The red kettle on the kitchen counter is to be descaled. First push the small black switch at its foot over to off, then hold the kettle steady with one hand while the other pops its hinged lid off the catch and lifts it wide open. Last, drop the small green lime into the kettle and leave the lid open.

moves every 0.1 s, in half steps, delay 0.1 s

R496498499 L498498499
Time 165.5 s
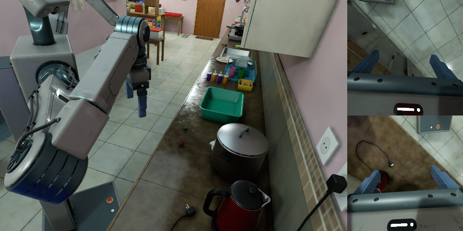C534 R480585388500600500455500589110e455571311 L429622585500600500455500589110e361507580

R502500505504504501500
R510502514509508503500
R524506528517516506500
R536508541524524511500
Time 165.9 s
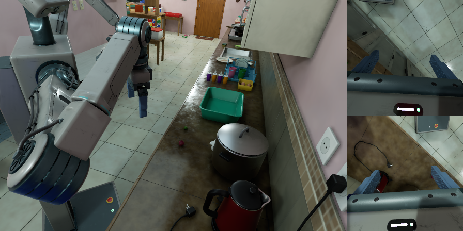C534 R481586390499600503458497590110e456571311 L429622585500600500455500589110e361507580

R548510549529530513500
R555512554534532512500 L496498501
R562514559534534512500
R566518558534534512500
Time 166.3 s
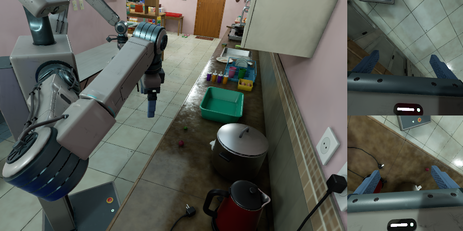C534 R489588398493598520474479594110e455569312 L429622585500600500455500589110e361507580

R569520555534536512500
R567522556535534510500
R570524553536536511500
R573528550535536510500
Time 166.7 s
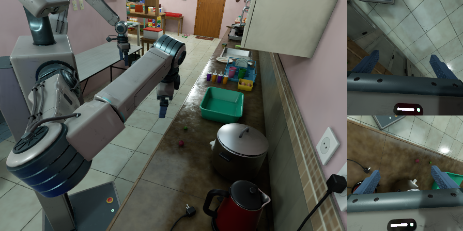C534 R500592407492591540495460591110e457567313 L429622585500600500455500589110e361507580

R573532550535534510500
R572536547535534510500
R569536544535534510500
R568538542535534510500
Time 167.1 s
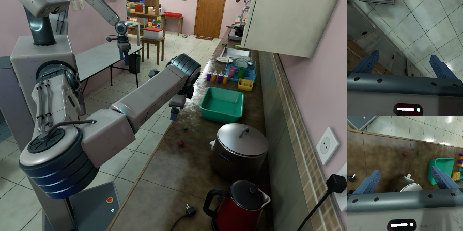C534 R513598416495581558516443580110e460569314 L429622585500600500455500589110e361507580

R566540536535534510500e519568505
R565542532535534510500e518582504
R561544531536534511500e518588504
R561544526535534510500e504546499
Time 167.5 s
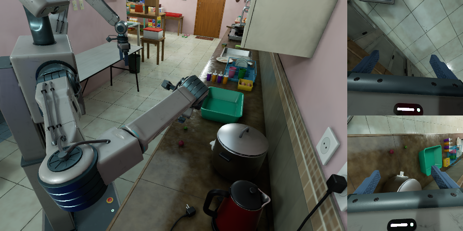C534 R524605422503567574535430562110e463579315 L429622585500600500455500589110e361507580

R556544522535534510500e498520499
R551542518535534510495e499506497
R546542514535534510500e494506498
R543542509535536510491e498540499
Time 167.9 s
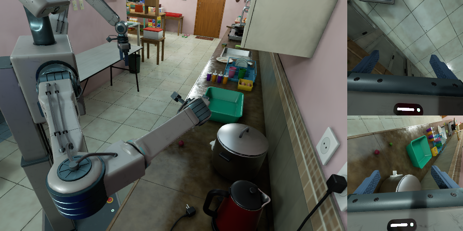C534 R534613427514552584550422539110e463585315 L429622585500600500455500589110e361507580

R543542505535536510500e493566502
R540540502535534510488
R539540497535534510500
R536536494535534510496
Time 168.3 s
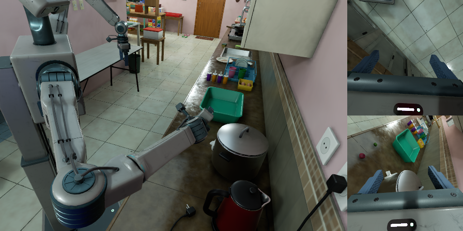C534 R542620428529535589560421512097e462594315 L429622585500600500455500589110e361507580

R532536493535534510500
R529534489533534510497
R526534486532536512500
R528532482532536512496
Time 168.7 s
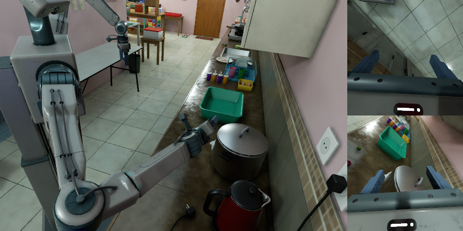C534 R548627427545520587565426484090e459609316 L429622585500600500455500589110e361507580

R527530478535536510500
R524530475535536510497
R523530472533536510500
R521530471532536512496
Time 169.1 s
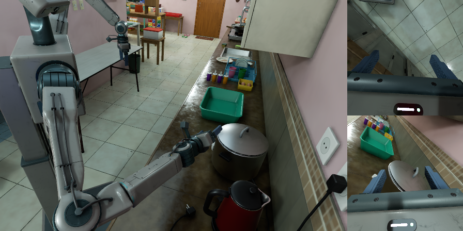C534 R554633423561507579563436457083e454622318 L429622585500600500455500589110e361507580

R520530469532536512500
R519530466532536512496
R517530464532536512500
R515530463533536510497
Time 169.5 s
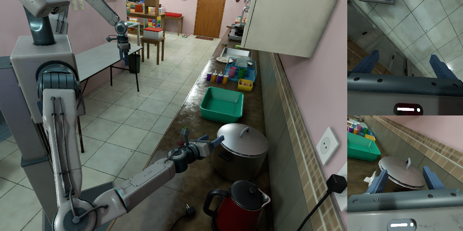C534 R558638419576499565556451433075e449634322 L429622585500600500455500589110e361507580

R514532462533536510500
R512532462532536512496
R512532462532538512500
R510534461529538513496
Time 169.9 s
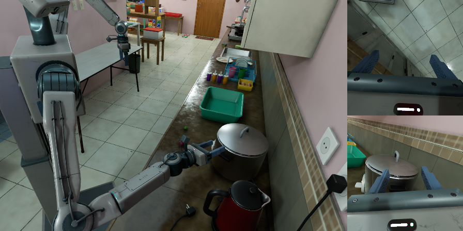C534 R560644412588494547543468415068e443645328 L429622585500600500455500589110e361507580

R510536461529538513500
R507536462531536513497
R505538462531536513500
R505538463531536513496
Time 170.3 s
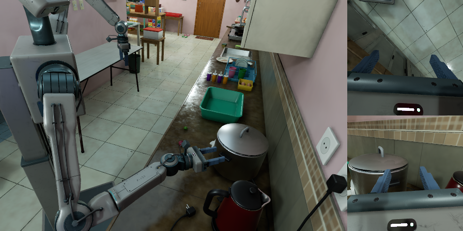C534 R563650406597495525525487404061e439654335 L429622585500600500455500589110e361507580

R504540465531536513500
R503540467531536513496
R501544468531536513500
R499544472531536515497
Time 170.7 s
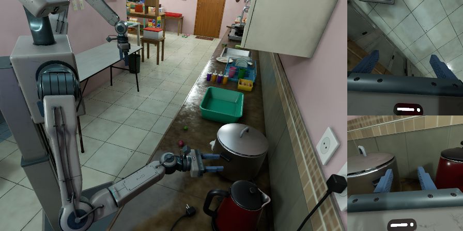C534 R564657400600500504504506400053e436662343 L429622585500600500455500589110e361507580

R499544474531536515500
R497544478531536515496
R497546480531536515500
R495546483530536517500
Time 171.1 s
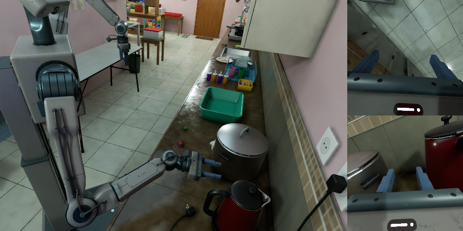C534 R564665396598510485482523404046e435669353 L429622585500600500455500589110e361507580

R495546485530536517500
R493546489532536518500
R495544492530536517500
R493544495529536519500
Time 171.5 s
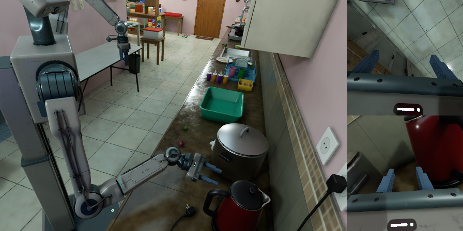C534 R563673394591524468460536416046e437674363 L429622585500600500455500589110e361507580

R494540500529536519500
R492540504529536519500
R492538505529536519500
R490536509529536521500
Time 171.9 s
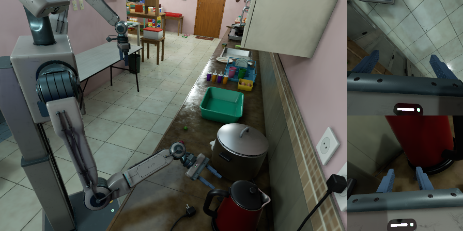C534 R563681394580540455440544433046e441677373 L429622585500600500455500589110e361507580

R492530510526536522500
R491526512526536522500
R491520512522534521500
R491514512519530518500
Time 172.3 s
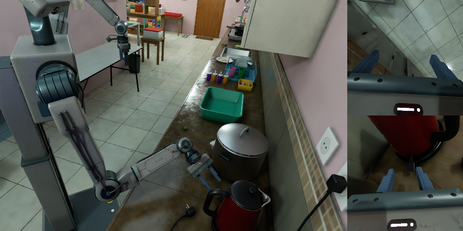C534 R561686396563557447422544454046e448677382 L429622585500600500455500589110e361507580

R492508510514524514500
R495502507511516510500
R497500503506510506500
hold
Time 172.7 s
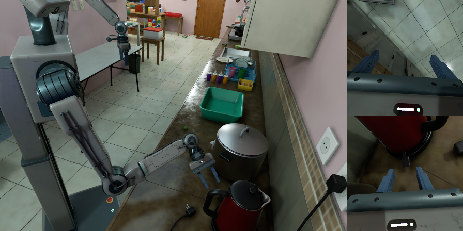C534 R560688397551566445414540469046e454676388 L429622585500600500455500589110e361507580

hold
hold
hold
hold
R497496497
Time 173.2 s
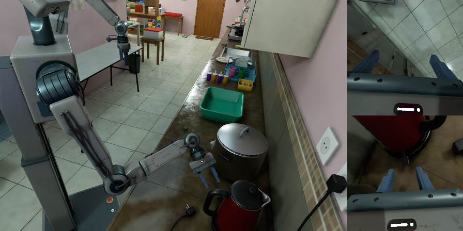C534 R560688398550567445413540470046e455675389 L429622585500600500455500589110e361507580

hold
hold
hold
R501500496
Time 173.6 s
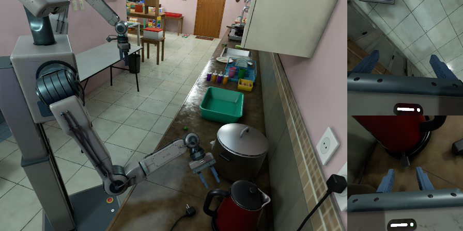C534 R560688397550567445413540470046e455675388 L429622585500600500455500589110e361507580

R511514487
R523530477500500500497
R532544465
R536548460
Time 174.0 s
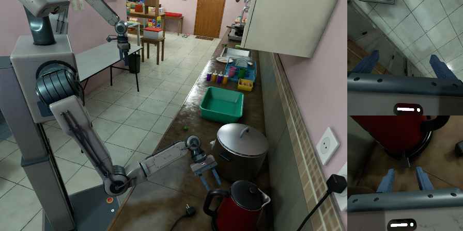C534 R563691395549567444413539470046e456675387 L429622585500600500455500589110e361507580

R530542464
R524532470501500498497
R516524478
R512518483
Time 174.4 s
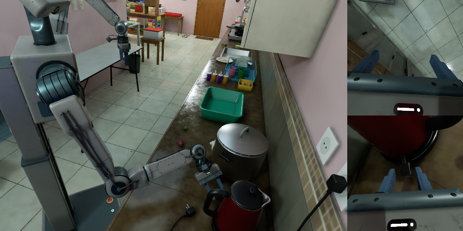C534 R568698389550567444413540470042e458673385 L429622585500600500455500589110e361507580

R509512488
hold
hold
R498498499500500500460
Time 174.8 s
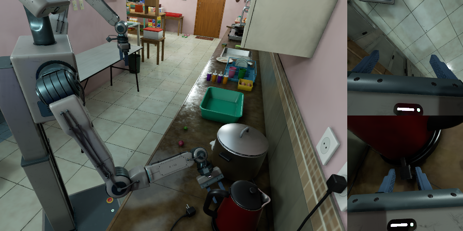C534 R570701388550567445413540470042e459673384 L429622585500600500455500589110e361507580

R498496499500500500460
R496496499500500500460
hold
R498498499500498500473
hold
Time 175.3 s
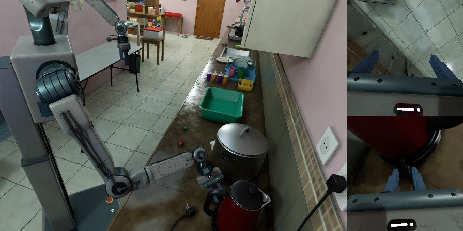C534 R570701388550567445413540470026e459673384 L429622585500600500455500589110e361507580

hold
hold
hold
hold
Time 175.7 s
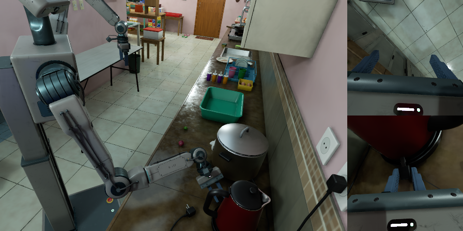C534 R570701388551566445414540468026e458673383 L429622585500600500455500589110e361507580

R498494499509504503500
R497492501519504507500
R497488501526502510500
R497488501530502511500
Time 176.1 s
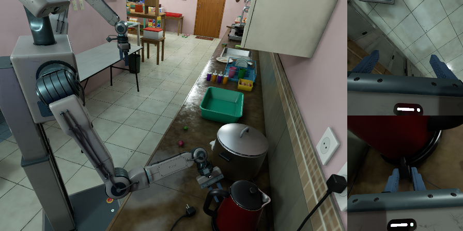C534 R570700388550569448413540471026e459672382 L429622585500600500455500589110e361507580

R497488501530502511500
R498492499528502510500
R498496499522502510500
R498494499518502509500
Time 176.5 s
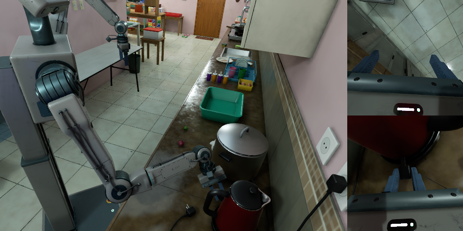C534 R569698388546579460411540477026e462669376 L429622585500600500455500589110e361507580

hold
hold
hold
R496492501
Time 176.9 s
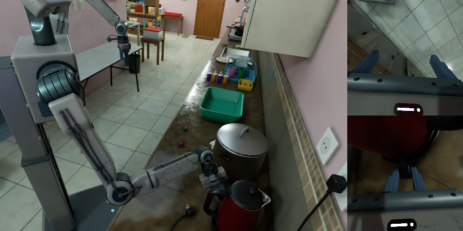C534 R570699388543584466410539480026e463667373 L429622585500600500455500589110e361507580

hold
hold
R498496499500500500500
hold
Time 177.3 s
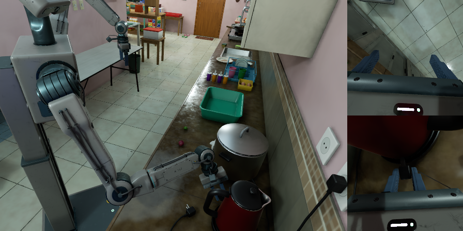C534 R570698388543584466410539480026e463667373 L429622585500600500455500589110e361507580

R496496499
hold
R496496499501502503516
hold
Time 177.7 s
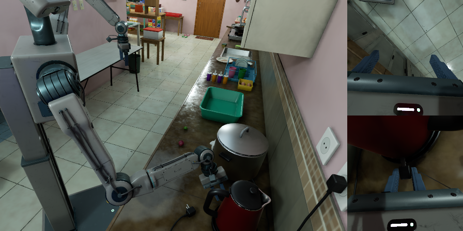C534 R570698388544583466410539479026e463667372 L429622585500600500455500589110e361507580

hold
hold
hold
hold
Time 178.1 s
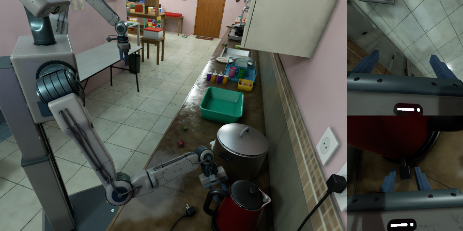C534 R570698388544583467410539480042e463667372 L429622585500600500455500589110e361507580

R498498499500500500500
R492490499494498498500
R484476498489496494503
R471462498481490487500
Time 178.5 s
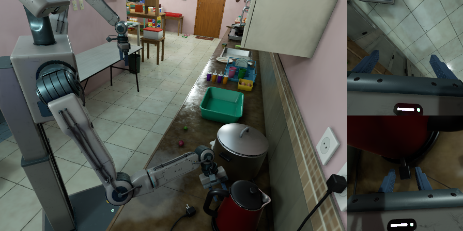C534 R570698388544583466410539480042e463667372 L429622585500600500455500589110e361507580

R462450495473486480505
R455444494468482476500
R451442493464480476506
R450442491464480476500
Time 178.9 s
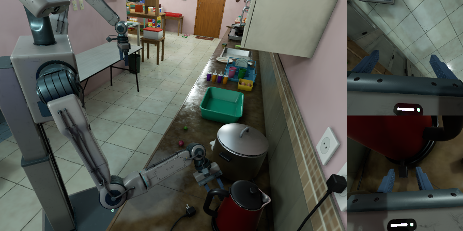C534 R564691388554574459416544468047e456670370 L429622585500600500455500589110e361507580

R449444488464480476500
R450446484464482476500
R449448482462482476503 L498498499
R452450480462482476500
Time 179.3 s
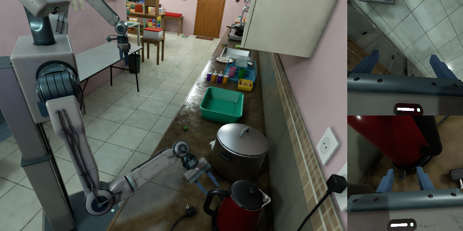C534 R556682386568556453427546449048e444672364 L429622585500600500455500589110e361507580

R452450479461482478500
R458452476463482478500
R460452475461482478503
R465456473461482478500
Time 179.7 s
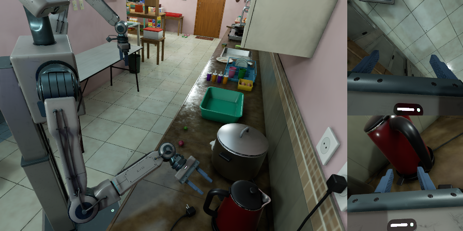C534 R548674382580535451439542433051e433672357 L429622585500600500455500589110e361507580

R470458472461482478500
R475458470463480478500
R480460472463480478500
R485462471463480478500
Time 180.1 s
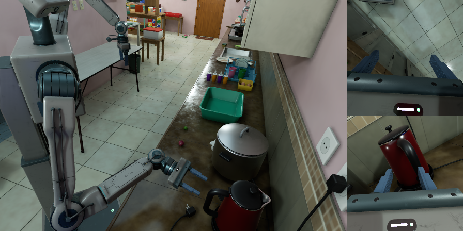C534 R543667378588514454453533418054e425667346 L429622585500600500455500589110e361507580

R491464471461480478500
R500466470461480478500
R506468470463480478500
R511472474465480479500
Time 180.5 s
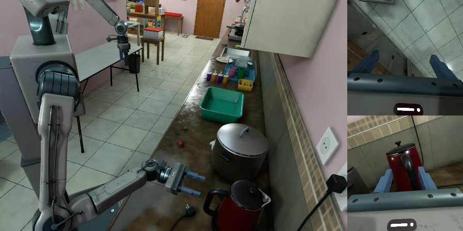C534 R542661373593493465467519408054e422657334 L429622585500600500455500589110e361507580

R516474478468482482500
R515480482473484486500
R513486488483490489500
R506492494489494494500
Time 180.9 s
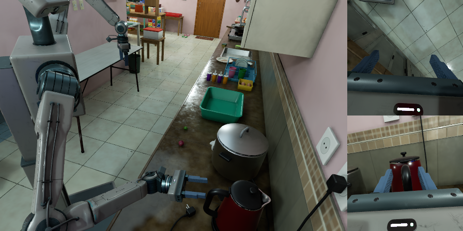C534 R545657369595477478478504402054e424648326 L429622585500600500455500589110e361507580

hold
hold
hold
hold
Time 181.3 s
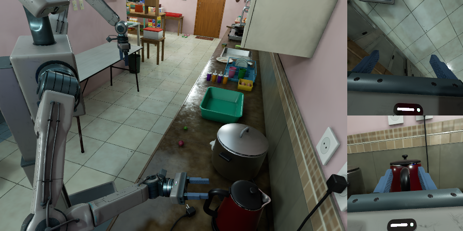C534 R546656368595473482481500402054e425647325 L429622585500600500455500589110e361507580

R521498495500500500494
R544500490500500500488
R565502485
R569502485502500501486
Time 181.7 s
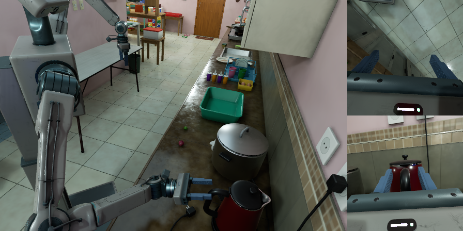C534 R550656368595473482481500402054e427647326 L429622585500600500455500589110e361507580

R560500488
R546498491
R534498493
R526496492
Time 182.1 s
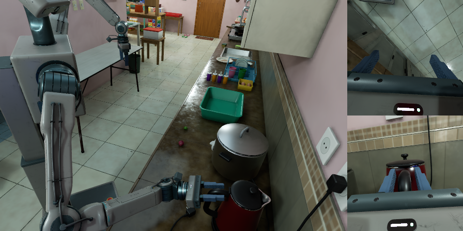C534 R560657366595474482481500402040e432651330 L429622585500600500455500589110e361507580

R517496495
hold
hold
R498498499500500500460
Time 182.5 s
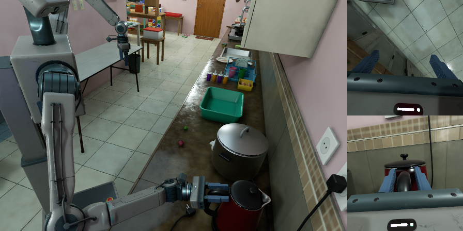C534 R563657365595474482481500402040e434652331 L429622585500600500455500589110e361507580

R498496499
hold
hold
hold
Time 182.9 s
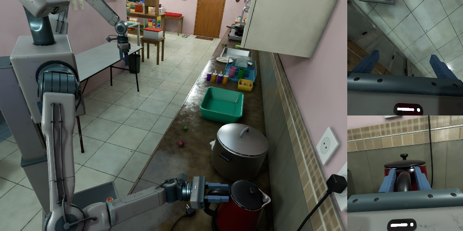C534 R564657365595474482481500402040e435652331 L429622585500600500455500589110e361507580

hold
hold
hold
hold
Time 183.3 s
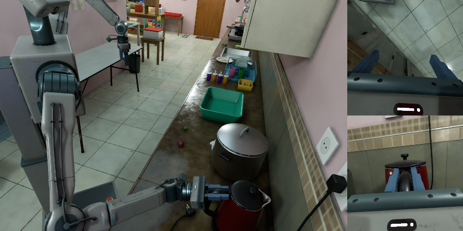C534 R564657365595474482481500402024e435651331 L429622585500600500455500589110e361507580

hold
R497480501
R496462501
R496446501
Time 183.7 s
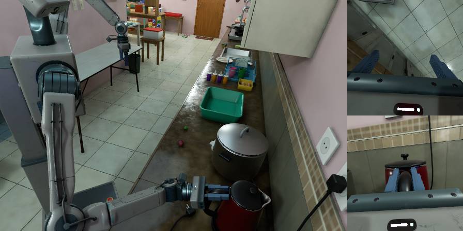C534 R564656365595475482481500402024e435651331 L429622585500600500455500589110e361507580

R493438502
R492446504
R494456504
hold
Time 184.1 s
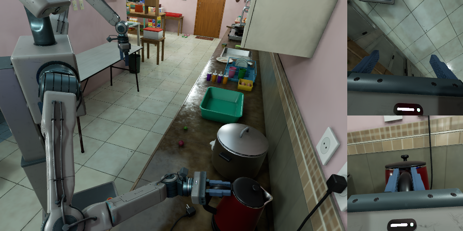C534 R563650365596477481481500402024e437644325 L429622584500600500455500589110e361507580

R497482503
hold
hold
hold
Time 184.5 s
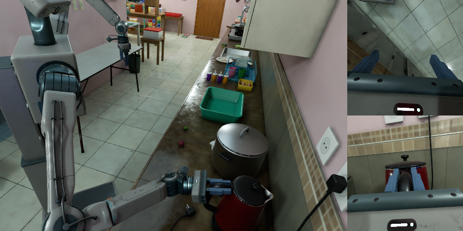C534 R564649365595477482481500402024e438643325 L430622585500600500455500589110e361507580

R493486502497500490500
R490482503
R490482505
R490482505498500493500
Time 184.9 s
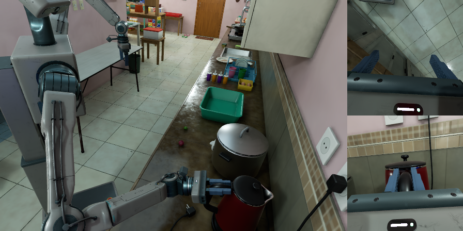C534 R563649365595475482481500402024e437644325 L429622585500600500455500589110e361507580

R492484504
hold
hold
hold
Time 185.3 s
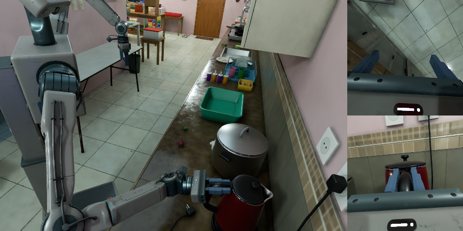C534 R563648365595475482481500402024e437643325 L429622585500600500455500589110e361507580

hold
R482478515499496491500 L489498502495494496500
R466472530499492491500 L484496503489486490500
R445460552499486491500 L478496503482478485500
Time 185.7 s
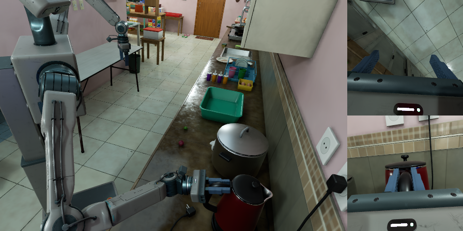C534 R562648366595475483482500402024e437643325 L429622584500600499454501589110e360507581

R428450570499480491500 L473496503475472480500
R416444585497478490500 L474500501471470479500
R412444596497476490500 L479502499470470476500
R412446602499476491500 L489506494468470478500
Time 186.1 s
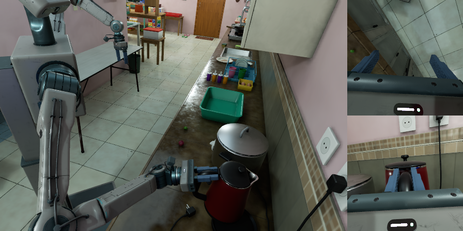C534 R551642377596475493493500400024e435637320 L426621584513598486442518579110e342520591

R415450605499476491500 L497508490468470478500
R417452611499476491500 L506510489468472478500
R421456614499478491500 L510510489469474480500
R425458620501480492500 L515510488473478482500
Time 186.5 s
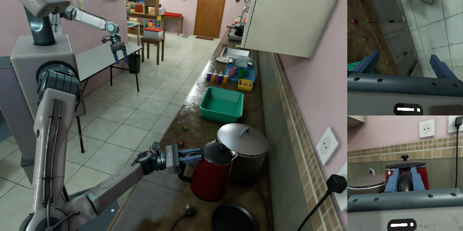C534 R537636394597475506507499400024e429638319 L427623583529592472433540563110e324549601

R430462623501482492500 L517510489476482485500
R439468627502482490500 L520508490479484488500e492648510
R447472628502484490500 L522508491481484489494e505628504
R461478626502486490500 L527506491481486489500e515634499
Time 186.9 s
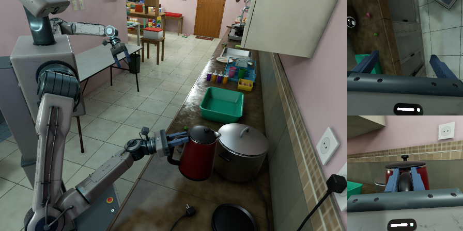C534 R526632414595474516517499401024e416659335 L431625581540584464431554549110e318578605

R471482621501488492500 L534506489481486489489
R481482617501488492500 L547506487477482487500
R492486610503490492500 L563506485471478487489
R502488605503490492500 L580506478466474488500
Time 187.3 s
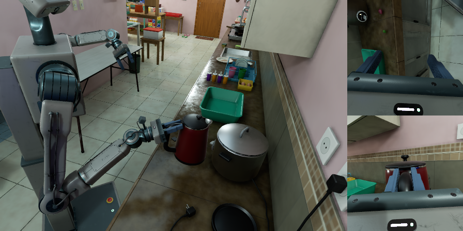C534 R521631434594474523523499403024e402679369 L437626580549576458431563535093e321602605

R512490602503492491500 L596502475462474488495
R523490602503492491500 L608498471461472490500
R530492605503492492500 L617492470460474492495
R543492609503490492500 L623486466461474496500
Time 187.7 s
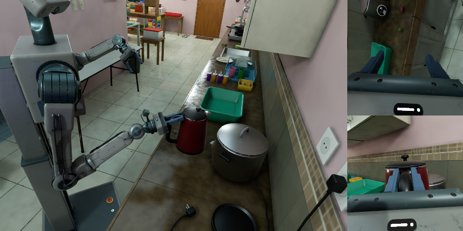C534 R524633451593473526527499404024e398684398 L454627577560563451432573509083e339634598

R557492614503490492500 L627482465460474498495
R570492612503490492500 L631478462460476500500
R580492608503490492500 L632474458459478502494
R587488602503490492500 L631470456460480505500
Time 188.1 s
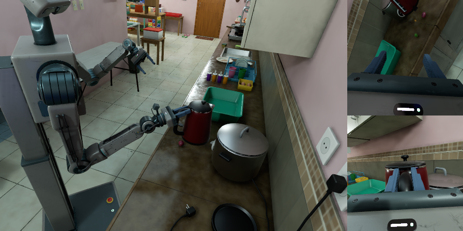C534 R534634470591473531532499405024e404684420 L476625572568550447433572482072e367654586

R591482597503490492500 L628468453461480507495
R594476592502490494500 L627466450462482510500
R598468589502490494500 L625464449462482510495
R597458584502490494500 L622464446464484512500
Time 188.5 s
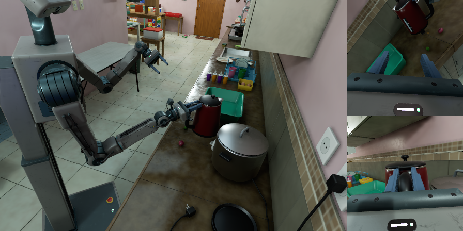C534 R550634486589472536537499407024e421682431 L499620565572541444433562459062e394659571

R596446582503490492500 L620464444466484513495
R584436575503490492500 L619464441467486514500
R572428566 L618462438469486514494
R549430552 L614462437471486515500
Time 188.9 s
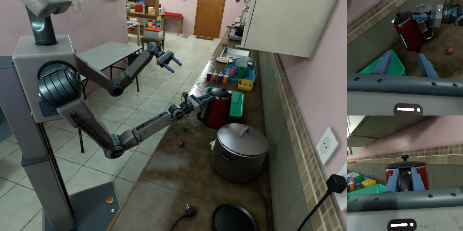C534 R566629500587472541542499409024e440676438 L521615556574535442433547442051e415656558

R529436538 L613464435473486516500
R512446526505498493500 L610466431473486516500
R501456515 L611468429475486516500
R498466506 L611470429477484517500
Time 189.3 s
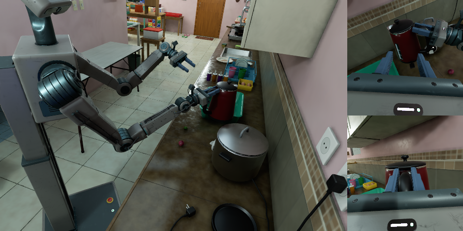C534 R573622507587472541543499410024e449670444 L541610546575532442434529431051e432647546

R494476498 L611472429479482518500
L609476427481480518500
R492480493505500493500 L608480426481480517500
L604484429484478515500
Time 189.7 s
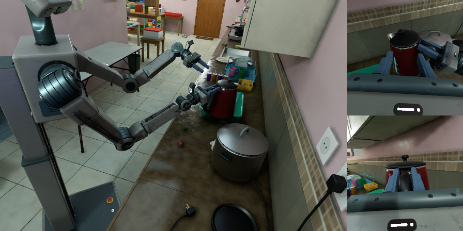C534 R573621508586472542543499410024e451669446 L561607534577533445439513422051e444636536

L598488435486478514500
R491482495505500493500 L576492449490480511500
L553496466493484508500
L525498484
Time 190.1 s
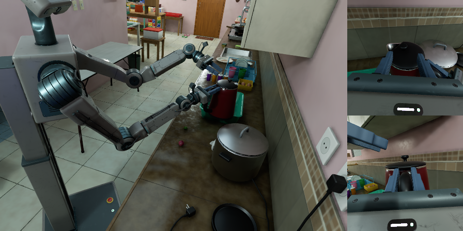C534 R574621508586471541543500410024e450669446 L578605523580535451447501415051e452623528

L508496496
hold
hold
hold
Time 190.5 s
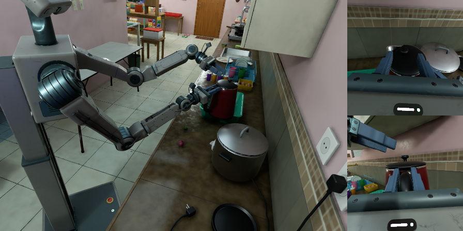C534 R574621508586471541543500410024e450669446 L581606522581536453450500413051e454620526

hold
hold
L492494499
L490492498
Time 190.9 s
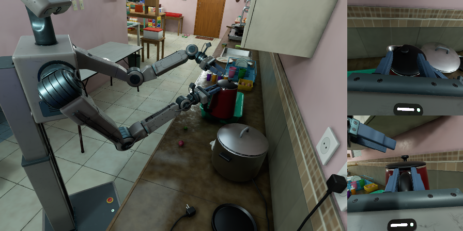C534 R574621508586471541543500410024e450669446 L581606522581536453450500413051e454620526

L485490499
L485488499
hold
hold
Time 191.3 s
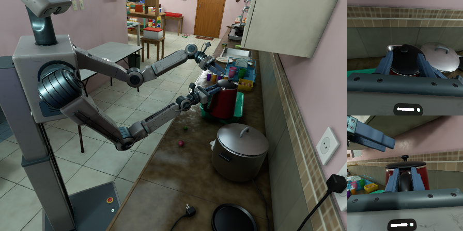C534 R574621508586471541543500410024e450669446 L580605522581536453450500413051e454621526

hold
L510508491500500500496
L525520484500500500493
L539530476
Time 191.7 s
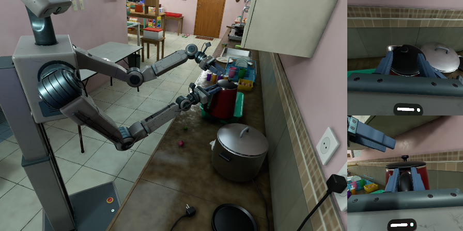C534 R573621508586471541543500410024e450669446 L581606521581536453450500413051e454621526

L542528473
L537520475
L526512480
L517506483
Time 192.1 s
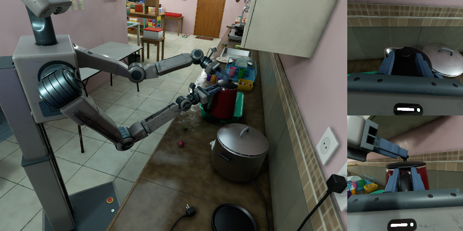C534 R574621508586471541543500410024e450669446 L589611517581536453450499413044e456613525

L512502485
L504500489
hold
hold
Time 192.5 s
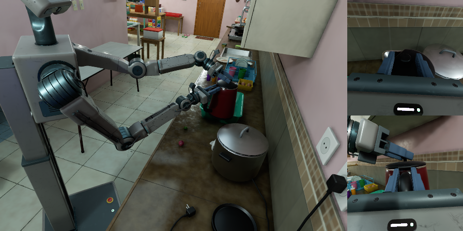C534 R573621508586471541543500410024e450669446 L592613515581536453450499413044e458607525

L492494499501500498460
L490492498501500498460
L490492498500500500460
L490492498500500500500
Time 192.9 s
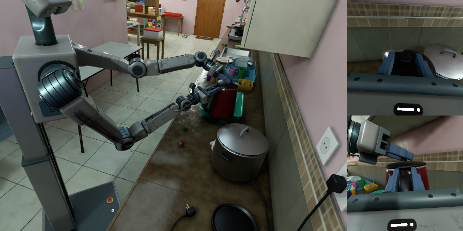C534 R574621508586471541543500410024e450669446 L593613515581536453450500413044e458606525

L490494498500500500461
hold
hold
hold
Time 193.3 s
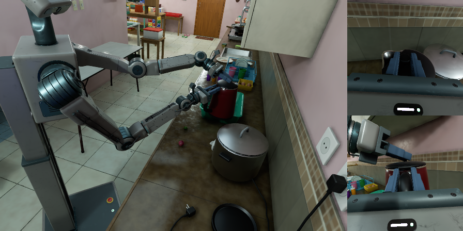C534 R574621508586471541543500410024e451669446 L593613515581536453450500413023e459606525

hold
hold
L488488498506504496500
L486484497510508491500
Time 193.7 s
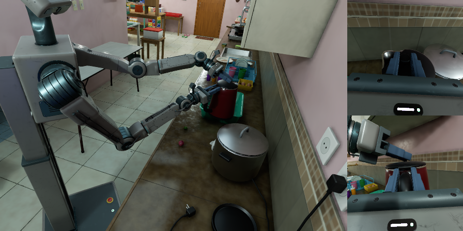C534 R574621508586471541543500410024e451669446 L593613515581536453450500413023e458606525

L484480496514512486500
L484478496514514484500
L482476496514514484500
L482474496517514483500
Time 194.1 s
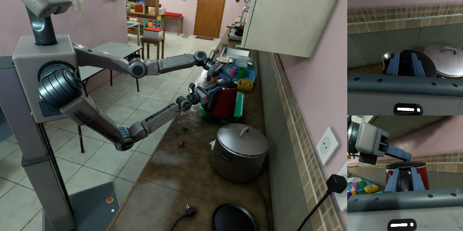C534 R573620508586469541543500410024e451669446 L592612515580534451445509417023e458606526

L479470494521518478500
L477466492525520473500
L474462490526524469500
L472466490526524469500
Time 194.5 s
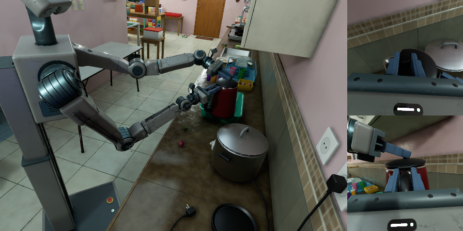C534 R573620508586470541543499410024e450669446 L591608514579531448440526424023e458607526

L472470490527524467500
L470472489527524467500
L470474489527524465500
L468476488527522465500
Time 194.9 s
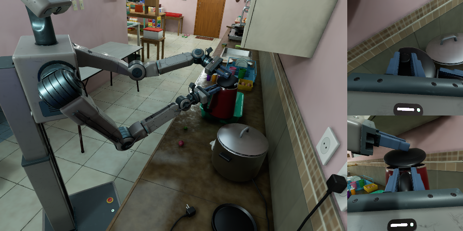C534 R573620508587471541543500410024e450669446 L587604513577525442438548438023e457610526

L468478488528522463500
L468478488528520463500
L467480486528520463500
L467482486526520463500
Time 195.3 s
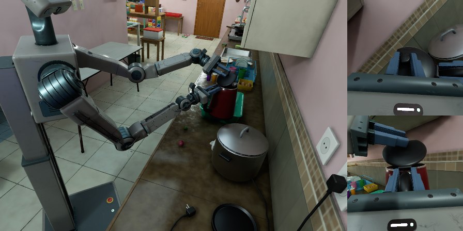C534 R573620508587471541543500409024e450669446 L584601511575519436444569455023e456614526

R491484495503498492500 L465484485526520463500
L465484485526518463500
L463488485526518463500
L463490485524516462500
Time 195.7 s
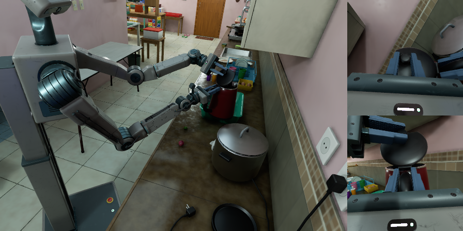C534 R573621508586470541543501410024e450669446 L579599509572513432457586472023e455618526

L463492485525516460500
R492482497 L463494485524516462500
L465494485521514465500
L470496489517512470500
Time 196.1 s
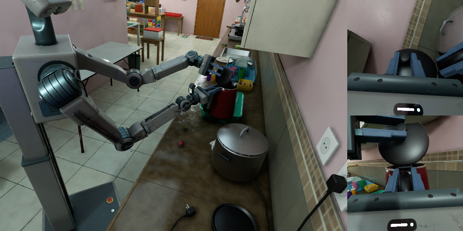C534 R573621508586471541543501410024e450669446 L575599506568507427477596487023e453623525

L476498491514508479500
L483498494509504488500
hold
L491496497
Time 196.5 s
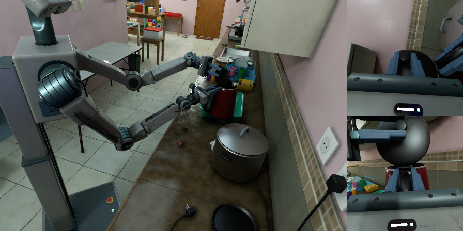C534 R573621508586471541543501410024e450669446 L572599505566504425489599495023e452626525

hold
hold
L492496497501500503523
hold
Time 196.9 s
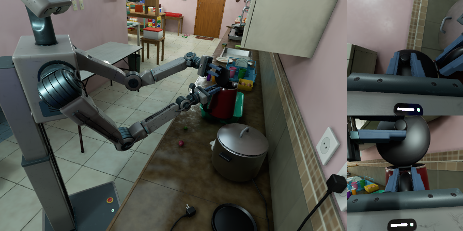C534 R573621508586471541543501410024e450669446 L572599505566503425489599495023e452626525

hold
hold
hold
hold
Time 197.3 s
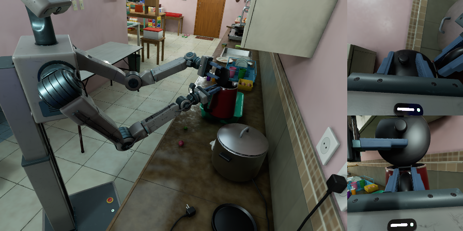C534 R574620508586470541543500410024e451669446 L572599505566504425488599496046e452626524

L489492502
L472492518
L453490536
L429490555
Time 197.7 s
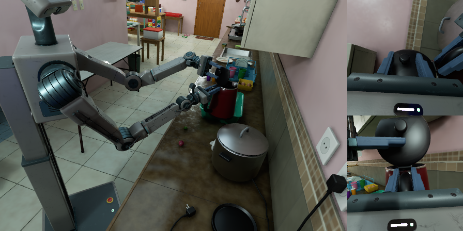C534 R574621508586470541543500410024e451669446 L570599506566505425488599496046e451626525

R488484491 L411490564
R480498480 L400490566
R465514462502502494500 L395490562501502498506
R445530442502504494500 L390490556
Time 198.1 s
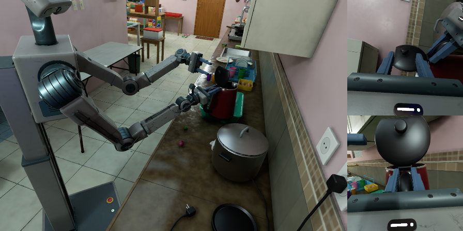C534 R573622507586470541543500410024e450669445 L557598517566505425488599496046e446636529

R422536427502506494500 L388492551501502498513
R403530420505506493500 L387492548
R390522416505506493500 L385492548498500499517
R385510414505508493500 L386492546
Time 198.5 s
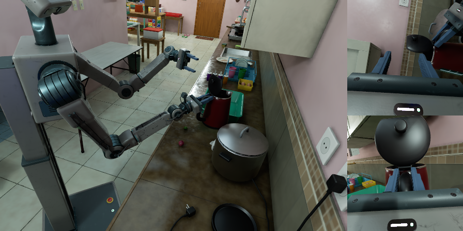C534 R562631496588471539540500408024e438676439 L539598526566505425488599496066e437646535

R383500411503508492500 L389492543498502499507
R385492407503508492500 L407494532500502500500
R389486402503508491500 L430494524500502500507
R394482398503510491500 L450496514
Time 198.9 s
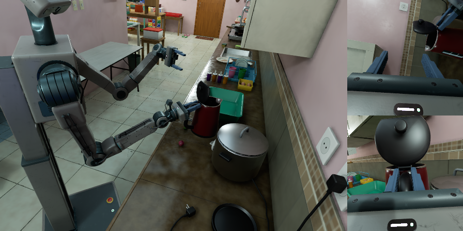C534 R544635482589472535536500407024e419682430 L522597533566505425488599496079e426654543

R402480394503512491500 L463494508
R414476392503512492500 L475496504
R424474392505512493500
R438470395503512492500
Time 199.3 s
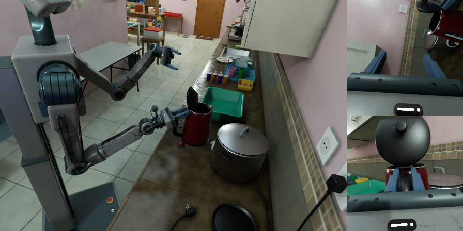C534 R529635463591472529531500405024e402684418 L517597535565505424488599496079e422656547

R450468397503512491500
R463468395503512492500
R474470391503512492500
R483474381503512492500
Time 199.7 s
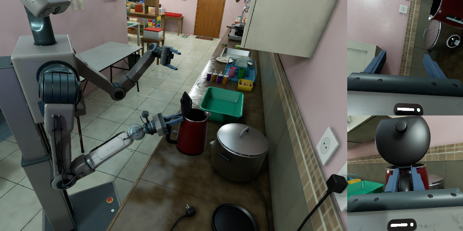C534 R522633446593471523524500403024e396684399 L517597535565505424488599496079e422657547

R495476373503514492500
R508480365503516492500
R522484363503518492500
R534488364502520490500
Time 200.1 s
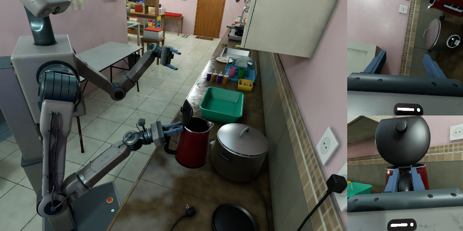C534 R522632425595472516517501401024e402677365 L517597534565505424488599496079e422657547

R544494367502520490500
R553500372501520492500
R559506377502520494500
R566514381502520494500
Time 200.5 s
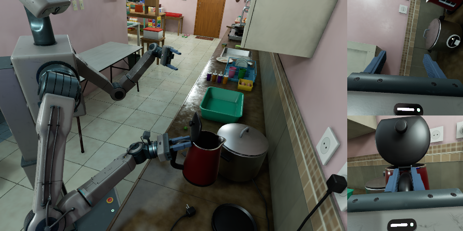C534 R531633403595471506507501400024e418657333 L517597534565505424488599496079e422657547

R571518385501520492500
R578526390499522491500
R581530393498522493500
R583538400499522496500
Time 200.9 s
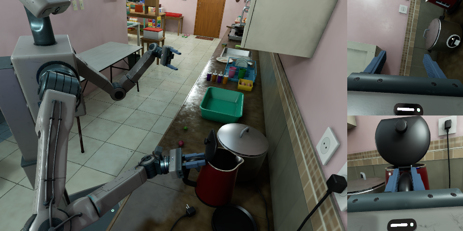C534 R544638385595470496496501400024e429641321 L517597534565505424488599496079e422657547

R581542406499522496500
R574542418500520494500
R562538433500518494500
R539530457499512496500
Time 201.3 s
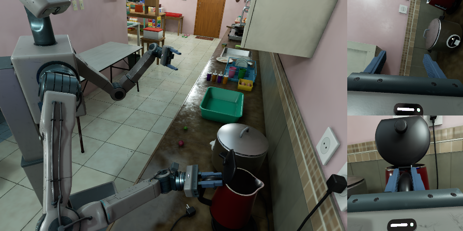C534 R558647370594470485485502401024e434645325 L517597534565505424488599496079e422657547

R519522477
R502514490
R495512496
R494512498
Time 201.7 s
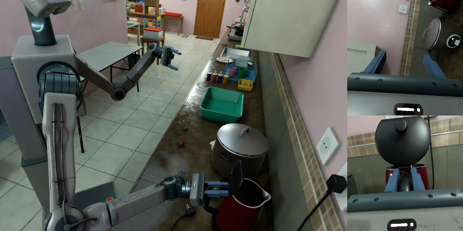C534 R563653366594471482481502402024e435650329 L517597534565505424488599496079e421657547

R494512498499502496500
hold
R494498498499500496500
R496496499501500498500
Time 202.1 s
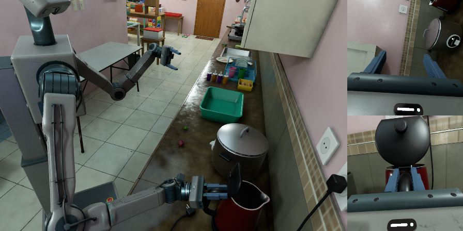C534 R562656366594470482481501402024e434653332 L517597534565505424488599496079e421657547

hold
hold
hold
hold
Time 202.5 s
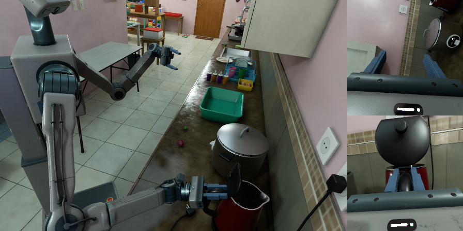C534 R562656366594470482482501402024e434653332 L517597534565505424488599496079e422657547

hold
L499498502
hold
hold
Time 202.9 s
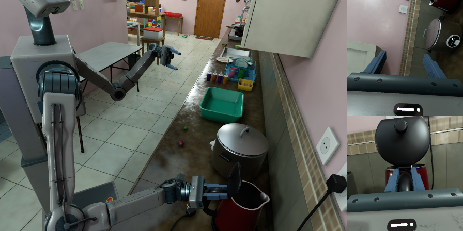C534 R562656366594470482482501402024e434653332 L517597534565505424488599496079e422657547

hold
hold
R497492501502500494500
hold
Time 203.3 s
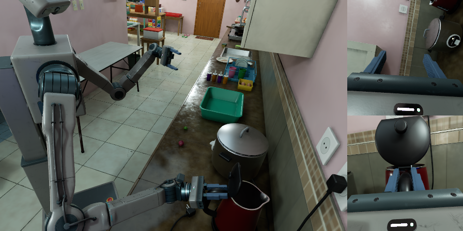C534 R562656366594470482482501402024e434653332 L517597534565505424488599496079e422656547

hold
hold
R496496501500500500522
hold
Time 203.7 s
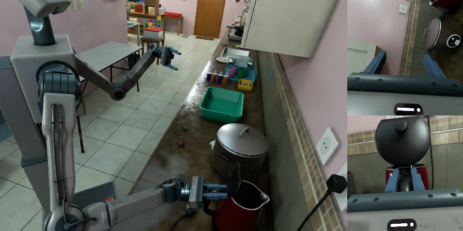C534 R562656366594470482481501402024e434653332 L517597534565505424488599496079e422656547

hold
hold
hold
hold
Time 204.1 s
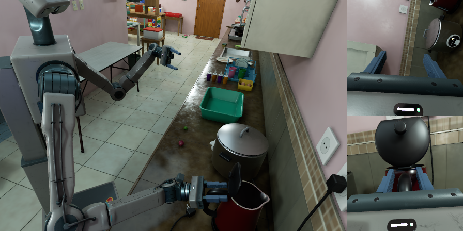C534 R562656366594470482481500402046e434653332 L517597534565505424488599496079e422656547

R491496501499500502500
R471496504502502507500
R446492508503504514500
R422484516507510522500
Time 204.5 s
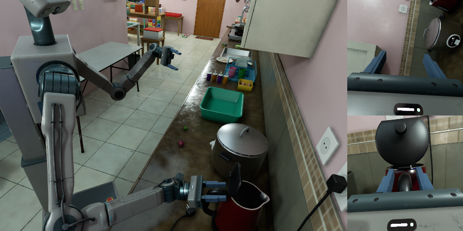C534 R560656366594472482481500402046e433652331 L518598534565505424488599496079e422656547

R411478527509512529500
R413480541512514536500
R423488553517514540500
R438498567519512543500
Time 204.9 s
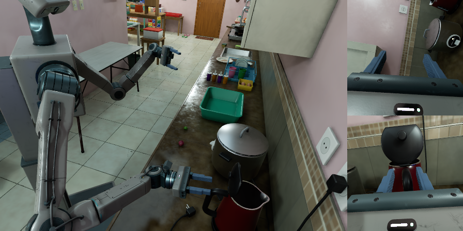C534 R546653370596489474474502403046e429644323 L517597534565505424488599496079e422656547

R449504575521510542500
R461510584523508542500
R472516590524506540503
R482520598524504540500
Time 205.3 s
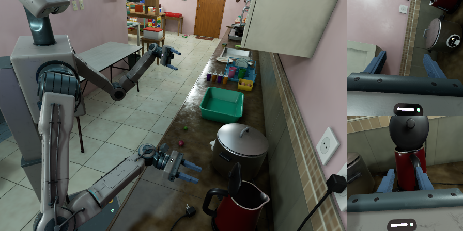C534 R538655382593517468467506406046e427652330 L517597534565505424488599496079e422656547

R489524602523502542500
R495526609523502542500
R500530613523502542500
R504532618523502542500
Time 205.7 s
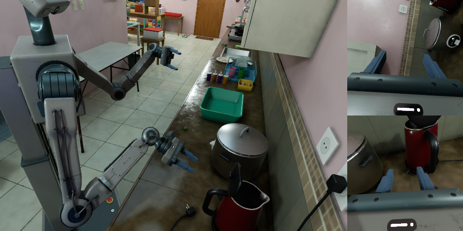C534 R536659399585543470463510408049e429671354 L517597534565505424488599496079e422656547

R506534624523500542500
R508534626523500542500
R509536629523500542500
R512536632521500542500
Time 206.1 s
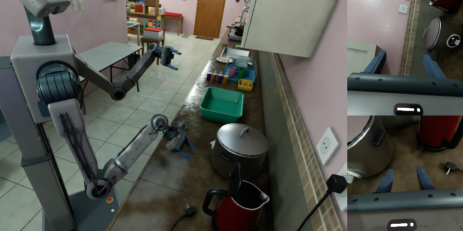C534 R537666420571566477459512409049e436682387 L517597535565505424488599496079e422656547

R511536634521500542500
R513536634521502542500
R511534634519502541500
R511534634519502541500
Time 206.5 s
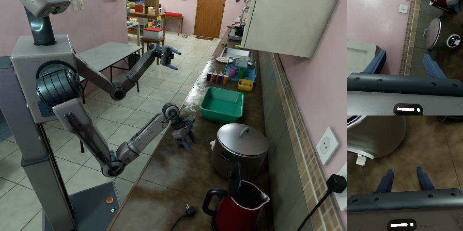C534 R540672442553584485456512411049e444680414 L517597535565505424488599496079e422656547

R511532634517500540500
R509532633517500540500
R507530632517500540500
R505528634517500540500
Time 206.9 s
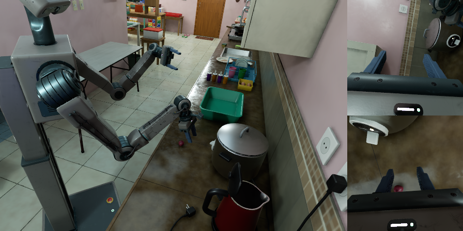C534 R541679465531595493452509413049e453673433 L517597535565505424488599496079e422656547

R502526635517500540500
R502524637517500540500
R498522635517502540500
R496520635515502540500
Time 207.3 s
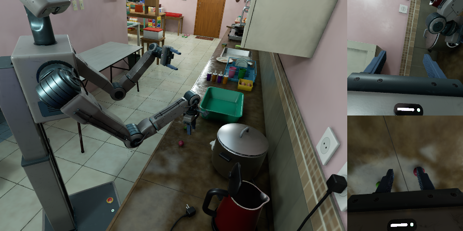C534 R542684488507600502451505413049e462663445 L517597535565505424488599496079e422656547

R493518631516502538500
R491512620515502535500
R488508598513502528500
R490504569510502520500
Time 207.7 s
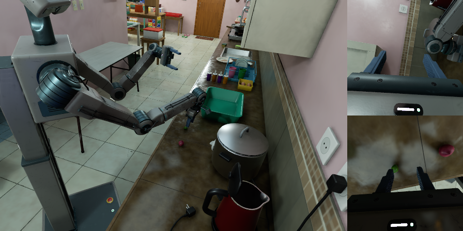C534 R541687510485598509449500414049e472650455 L517597535565504424488599496079e422657547

R493502542509500512500
R496500518504500506500
R498498506
hold
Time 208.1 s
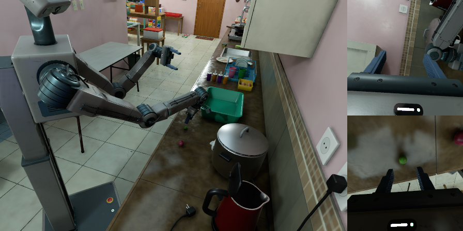C534 R539688518478597513449500414049e477642459 L517597535565504424488599496079e422657547

hold
hold
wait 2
R499498496
R502502494
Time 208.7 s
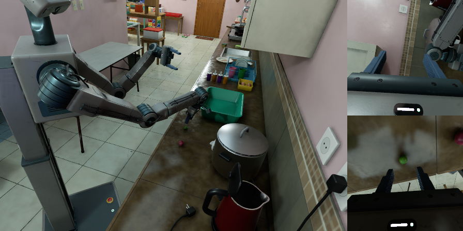C534 R540688518478597513449500414049e477642459 L517597535565504424488599496079e422657547

R504502495
hold
hold
hold
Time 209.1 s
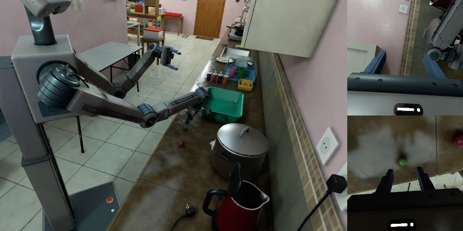C534 R540688517478597513449500414049e478641458 L517597535565505424488599496079e422657547

hold
R492520504500500500497
R490542509
R485562512
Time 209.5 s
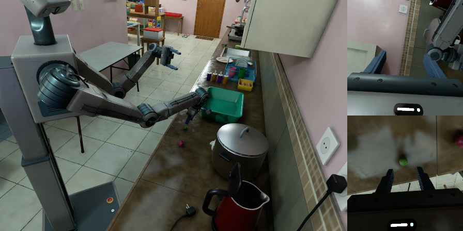C534 R540690518478597513449500414049e478641458 L517597535565504424488599496079e422656547

R485566512
R487556508502500501497
R487544506
R490532503
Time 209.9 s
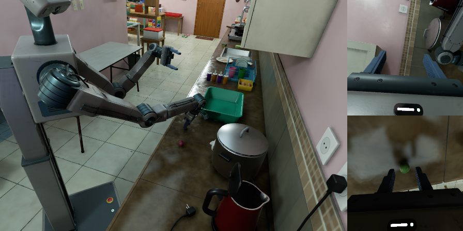C534 R538701520477596513449499414044e477642459 L517597535565504424488599496079e422657547

R491526501
R494516500
hold
R496500499
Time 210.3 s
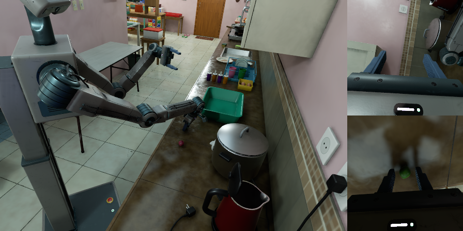C534 R537705520477596514449500414044e477642459 L517597535565504424488599496079e422657547

R496496499501500498497
hold
R497496497
hold
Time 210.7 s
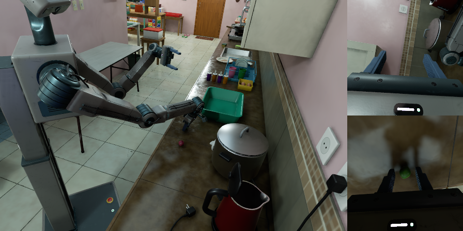C534 R537705521478596514449500414044e476642459 L517597535565504424488599496079e422657547

hold
hold
R499498497500500500497
hold
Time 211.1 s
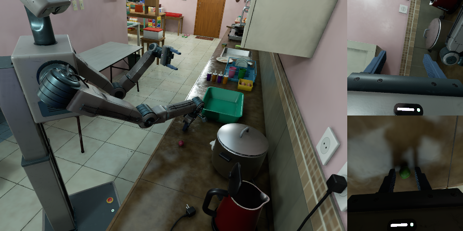C534 R537705521478596514449500414038e476642459 L517597535565504424488599496079e422657547

R499496497500500500497
hold
R497496497500500500497
hold
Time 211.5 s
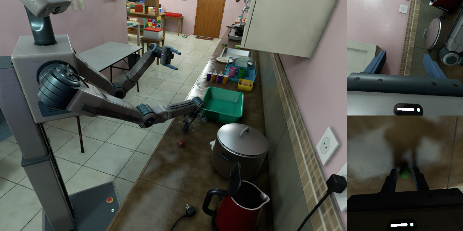C534 R537705520478596514449500414032e476642459 L517597535565504424488599496079e422657547

R496498499500500500497
hold
R496496499500500500497
hold
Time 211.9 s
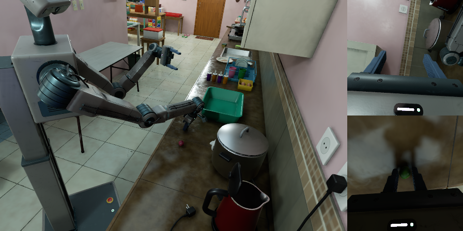C534 R537706521478596514449500414026e476642459 L517597535565504424488599496079e422657547

R497496497500500500497
hold
R499498497500500500497
hold
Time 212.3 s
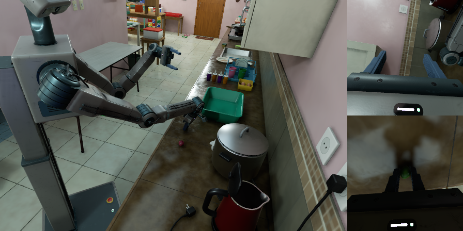C534 R537705521477596514449500414024e476642459 L517597535565504424488599496079e422657547

R499498497500500500497
hold
hold
R499468496501500498497
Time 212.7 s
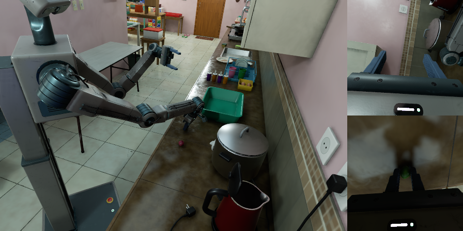C534 R537705521477596513449500414023e477642459 L517597535565504424488599496079e422657547

R503436491501500496500
R516404478506500489500
R526390463512502483500
R539384446516502478500
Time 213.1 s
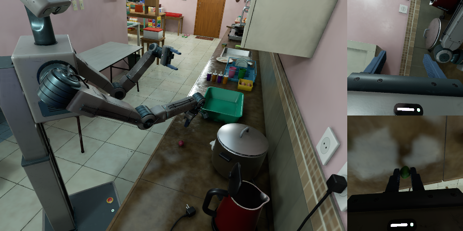C534 R539695519481597515449503414023e475644459 L517597535565504424488599496079e422657547

R543386435517502476500
R546390425514500478500
R546396419514500478500
R548400413513500477500
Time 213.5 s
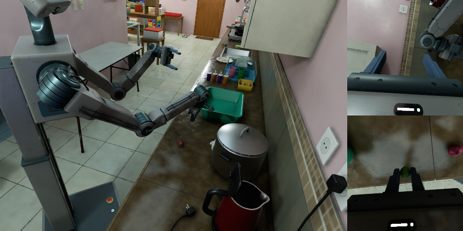C534 R546677508494597525449518416023e474650452 L517597535565504424488599496079e422656547

R548406409512500479500
R547414400511500481500
R546418396509498482500
R546426389507498481500
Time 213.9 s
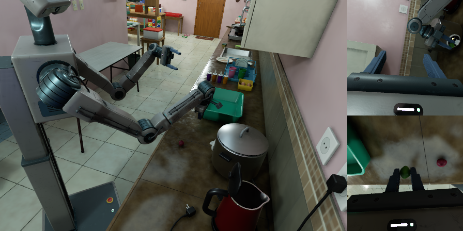C534 R555661493506595532452530418023e479652441 L517597535565504424488599496079e422656547

R545430387506498483500
R542438383504500484500
R542444379501500485500
R540450376498498487500
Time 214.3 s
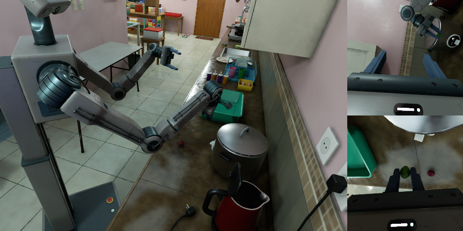C534 R563650474515593535456538418023e487651426 L517597535565505424488599496079e422656547

R540456372498498489500
R536462371495498490500
R533466367493498491500
R531472367490498492500
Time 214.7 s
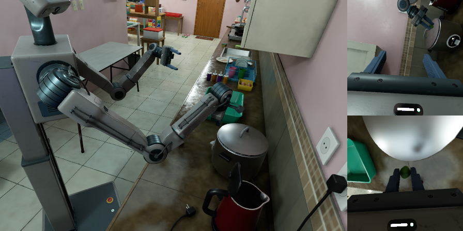C534 R570643453520592534460539417023e492648408 L517597535565505424488599496079e422656547

R530476364488498493500
R528482363485498495500
R524486362482498496500
R521490361482498498500
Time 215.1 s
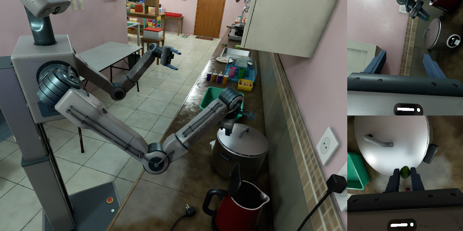C534 R576640430524593527462535414023e495643391 L517597534565505424488599496079e422656547

R519494360481498500500
R517498359478500501500
R515500359477500500500
R511504359476500502500
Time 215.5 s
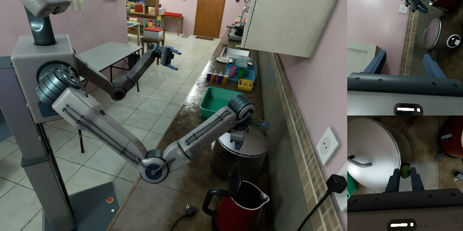C534 R580640406524596517463525410023e495638376 L517597534565505424488599496079e422656547

R507508358476498502500
R502512358475498504500
R500514360475498504500
R496516369479498505500
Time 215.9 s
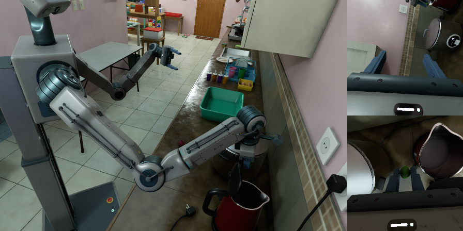C534 R582642382522597504464512407023e493633364 L517597534565505424488599496079e422656547

R493514383481500506500
R493510413486500503500
R493506442490500503500
R496500471
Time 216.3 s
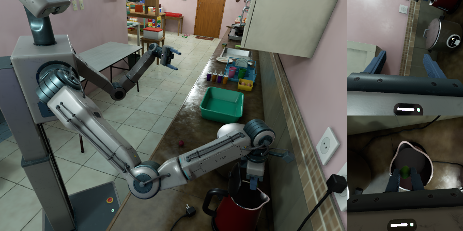C534 R582645364519598494464501407023e490630355 L517597534565505424488599496079e422656547

R495498490
hold
hold
hold
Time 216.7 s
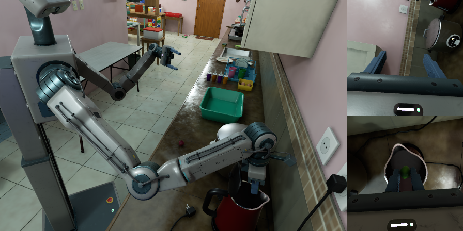C534 R582645361519598493464500407023e490629354 L517597534565505424488599496079e422656547

hold
hold
R495496502
R494496504
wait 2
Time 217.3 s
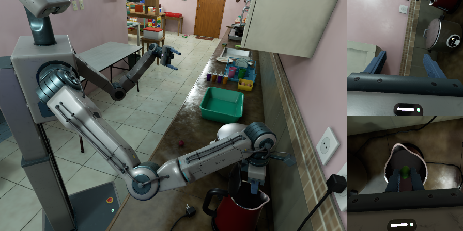C534 R582645361519598493464500407023e490629354 L517597534565505424488599496079e422656547

hold
R497496501500500500528
hold
hold
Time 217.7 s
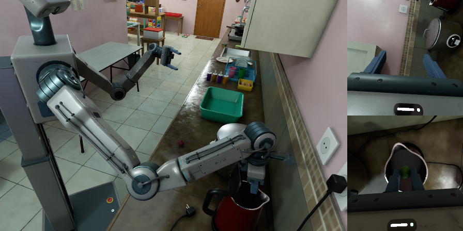C534 R582645361519598493464500407023e490629354 L517597534565505424488599496079e422656547

hold
hold
hold
hold
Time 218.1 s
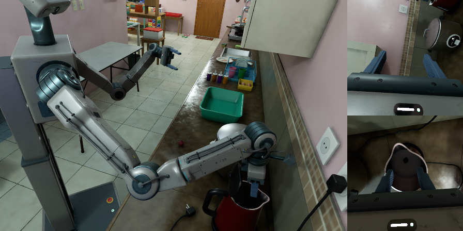C534 R582645362519598493464500407051e490629354 L517597534565505424488599496079e422656547

R496496501
hold
hold
hold
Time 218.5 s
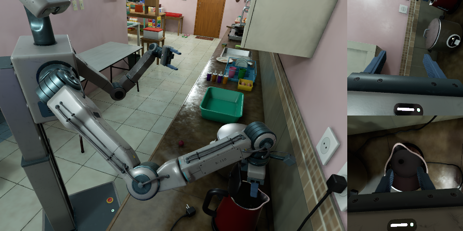C534 R582645361519598493464500407051e490629354 L517597534565505424488599496079e422656547

hold
R499478521495500490500
R502460541492500482500
R505440570485500471500
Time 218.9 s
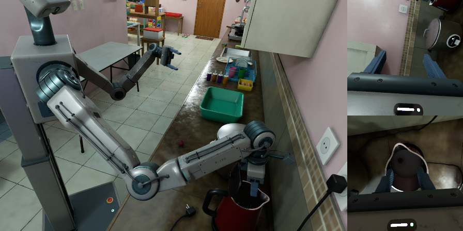C534 R582644363521597492464500407051e490629354 L517597534565505424488599496079e422656547

R504430589483500466500
R502428601482500462500
R498428606483500460504
R493432608483500460500
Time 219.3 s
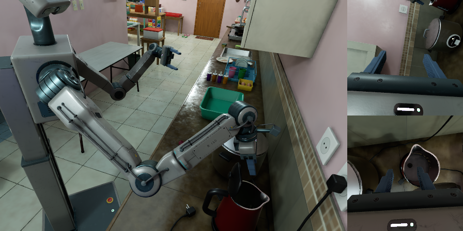C534 R583633377540590483464498407051e491634360 L517597534565505424488599496079e422656547

R488436610483500460513
R483440613485500459500
R480444614487500459509
R477450611487498459500
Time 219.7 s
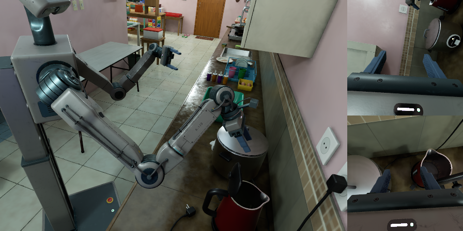C534 R581623395560576475464498407071e492642374 L517597534565505424488599496079e422656547

R473456603488498464509
R476464585489498471500
R479474563493500478500
R488484534497500486500
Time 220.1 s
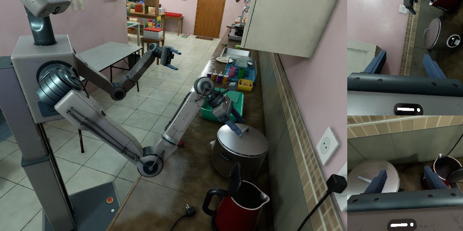C534 R577616412574561471464499407080e489651393 L517597535565505424488599496079e422656547

R493492514
hold
hold
hold
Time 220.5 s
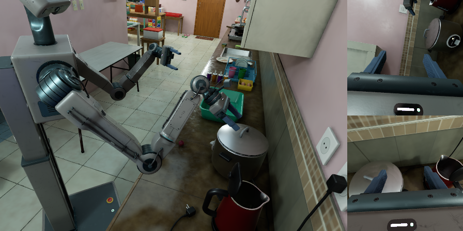C534 R576615415576557471464500407080e487654399 L517597534565505424488599496079e422656547

hold
hold
hold
hold
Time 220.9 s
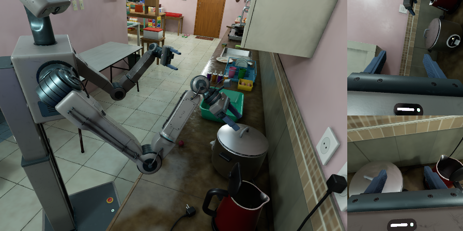C534 R576615415576557471464500407080e487654399 L517597535565505424488599496079e422656547

hold
hold
hold
hold
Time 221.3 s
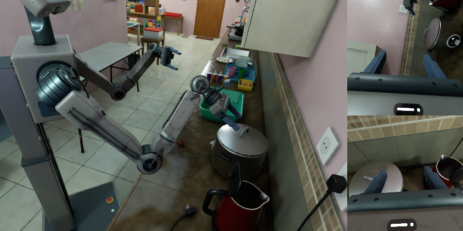C534 R576615415576558471464500407080e487654399 L517597534565505424488599496079e422656547

hold
hold
hold
hold
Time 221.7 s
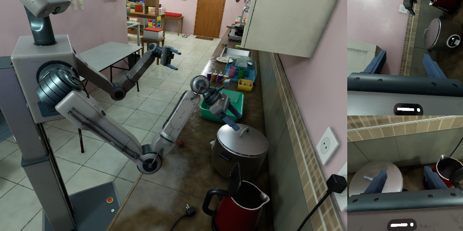C534 R576615415576558471464500407080e487654399 L517597535565505424488599496079e422656547

hold
hold
hold
hold
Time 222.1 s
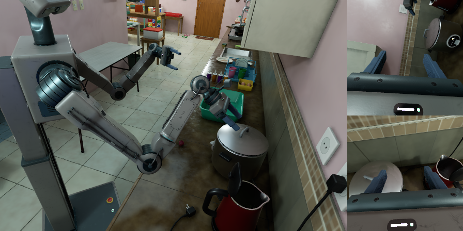C534 R576615415576558471464500407080e487654399 L517597535565505424488599496079e422656547

done
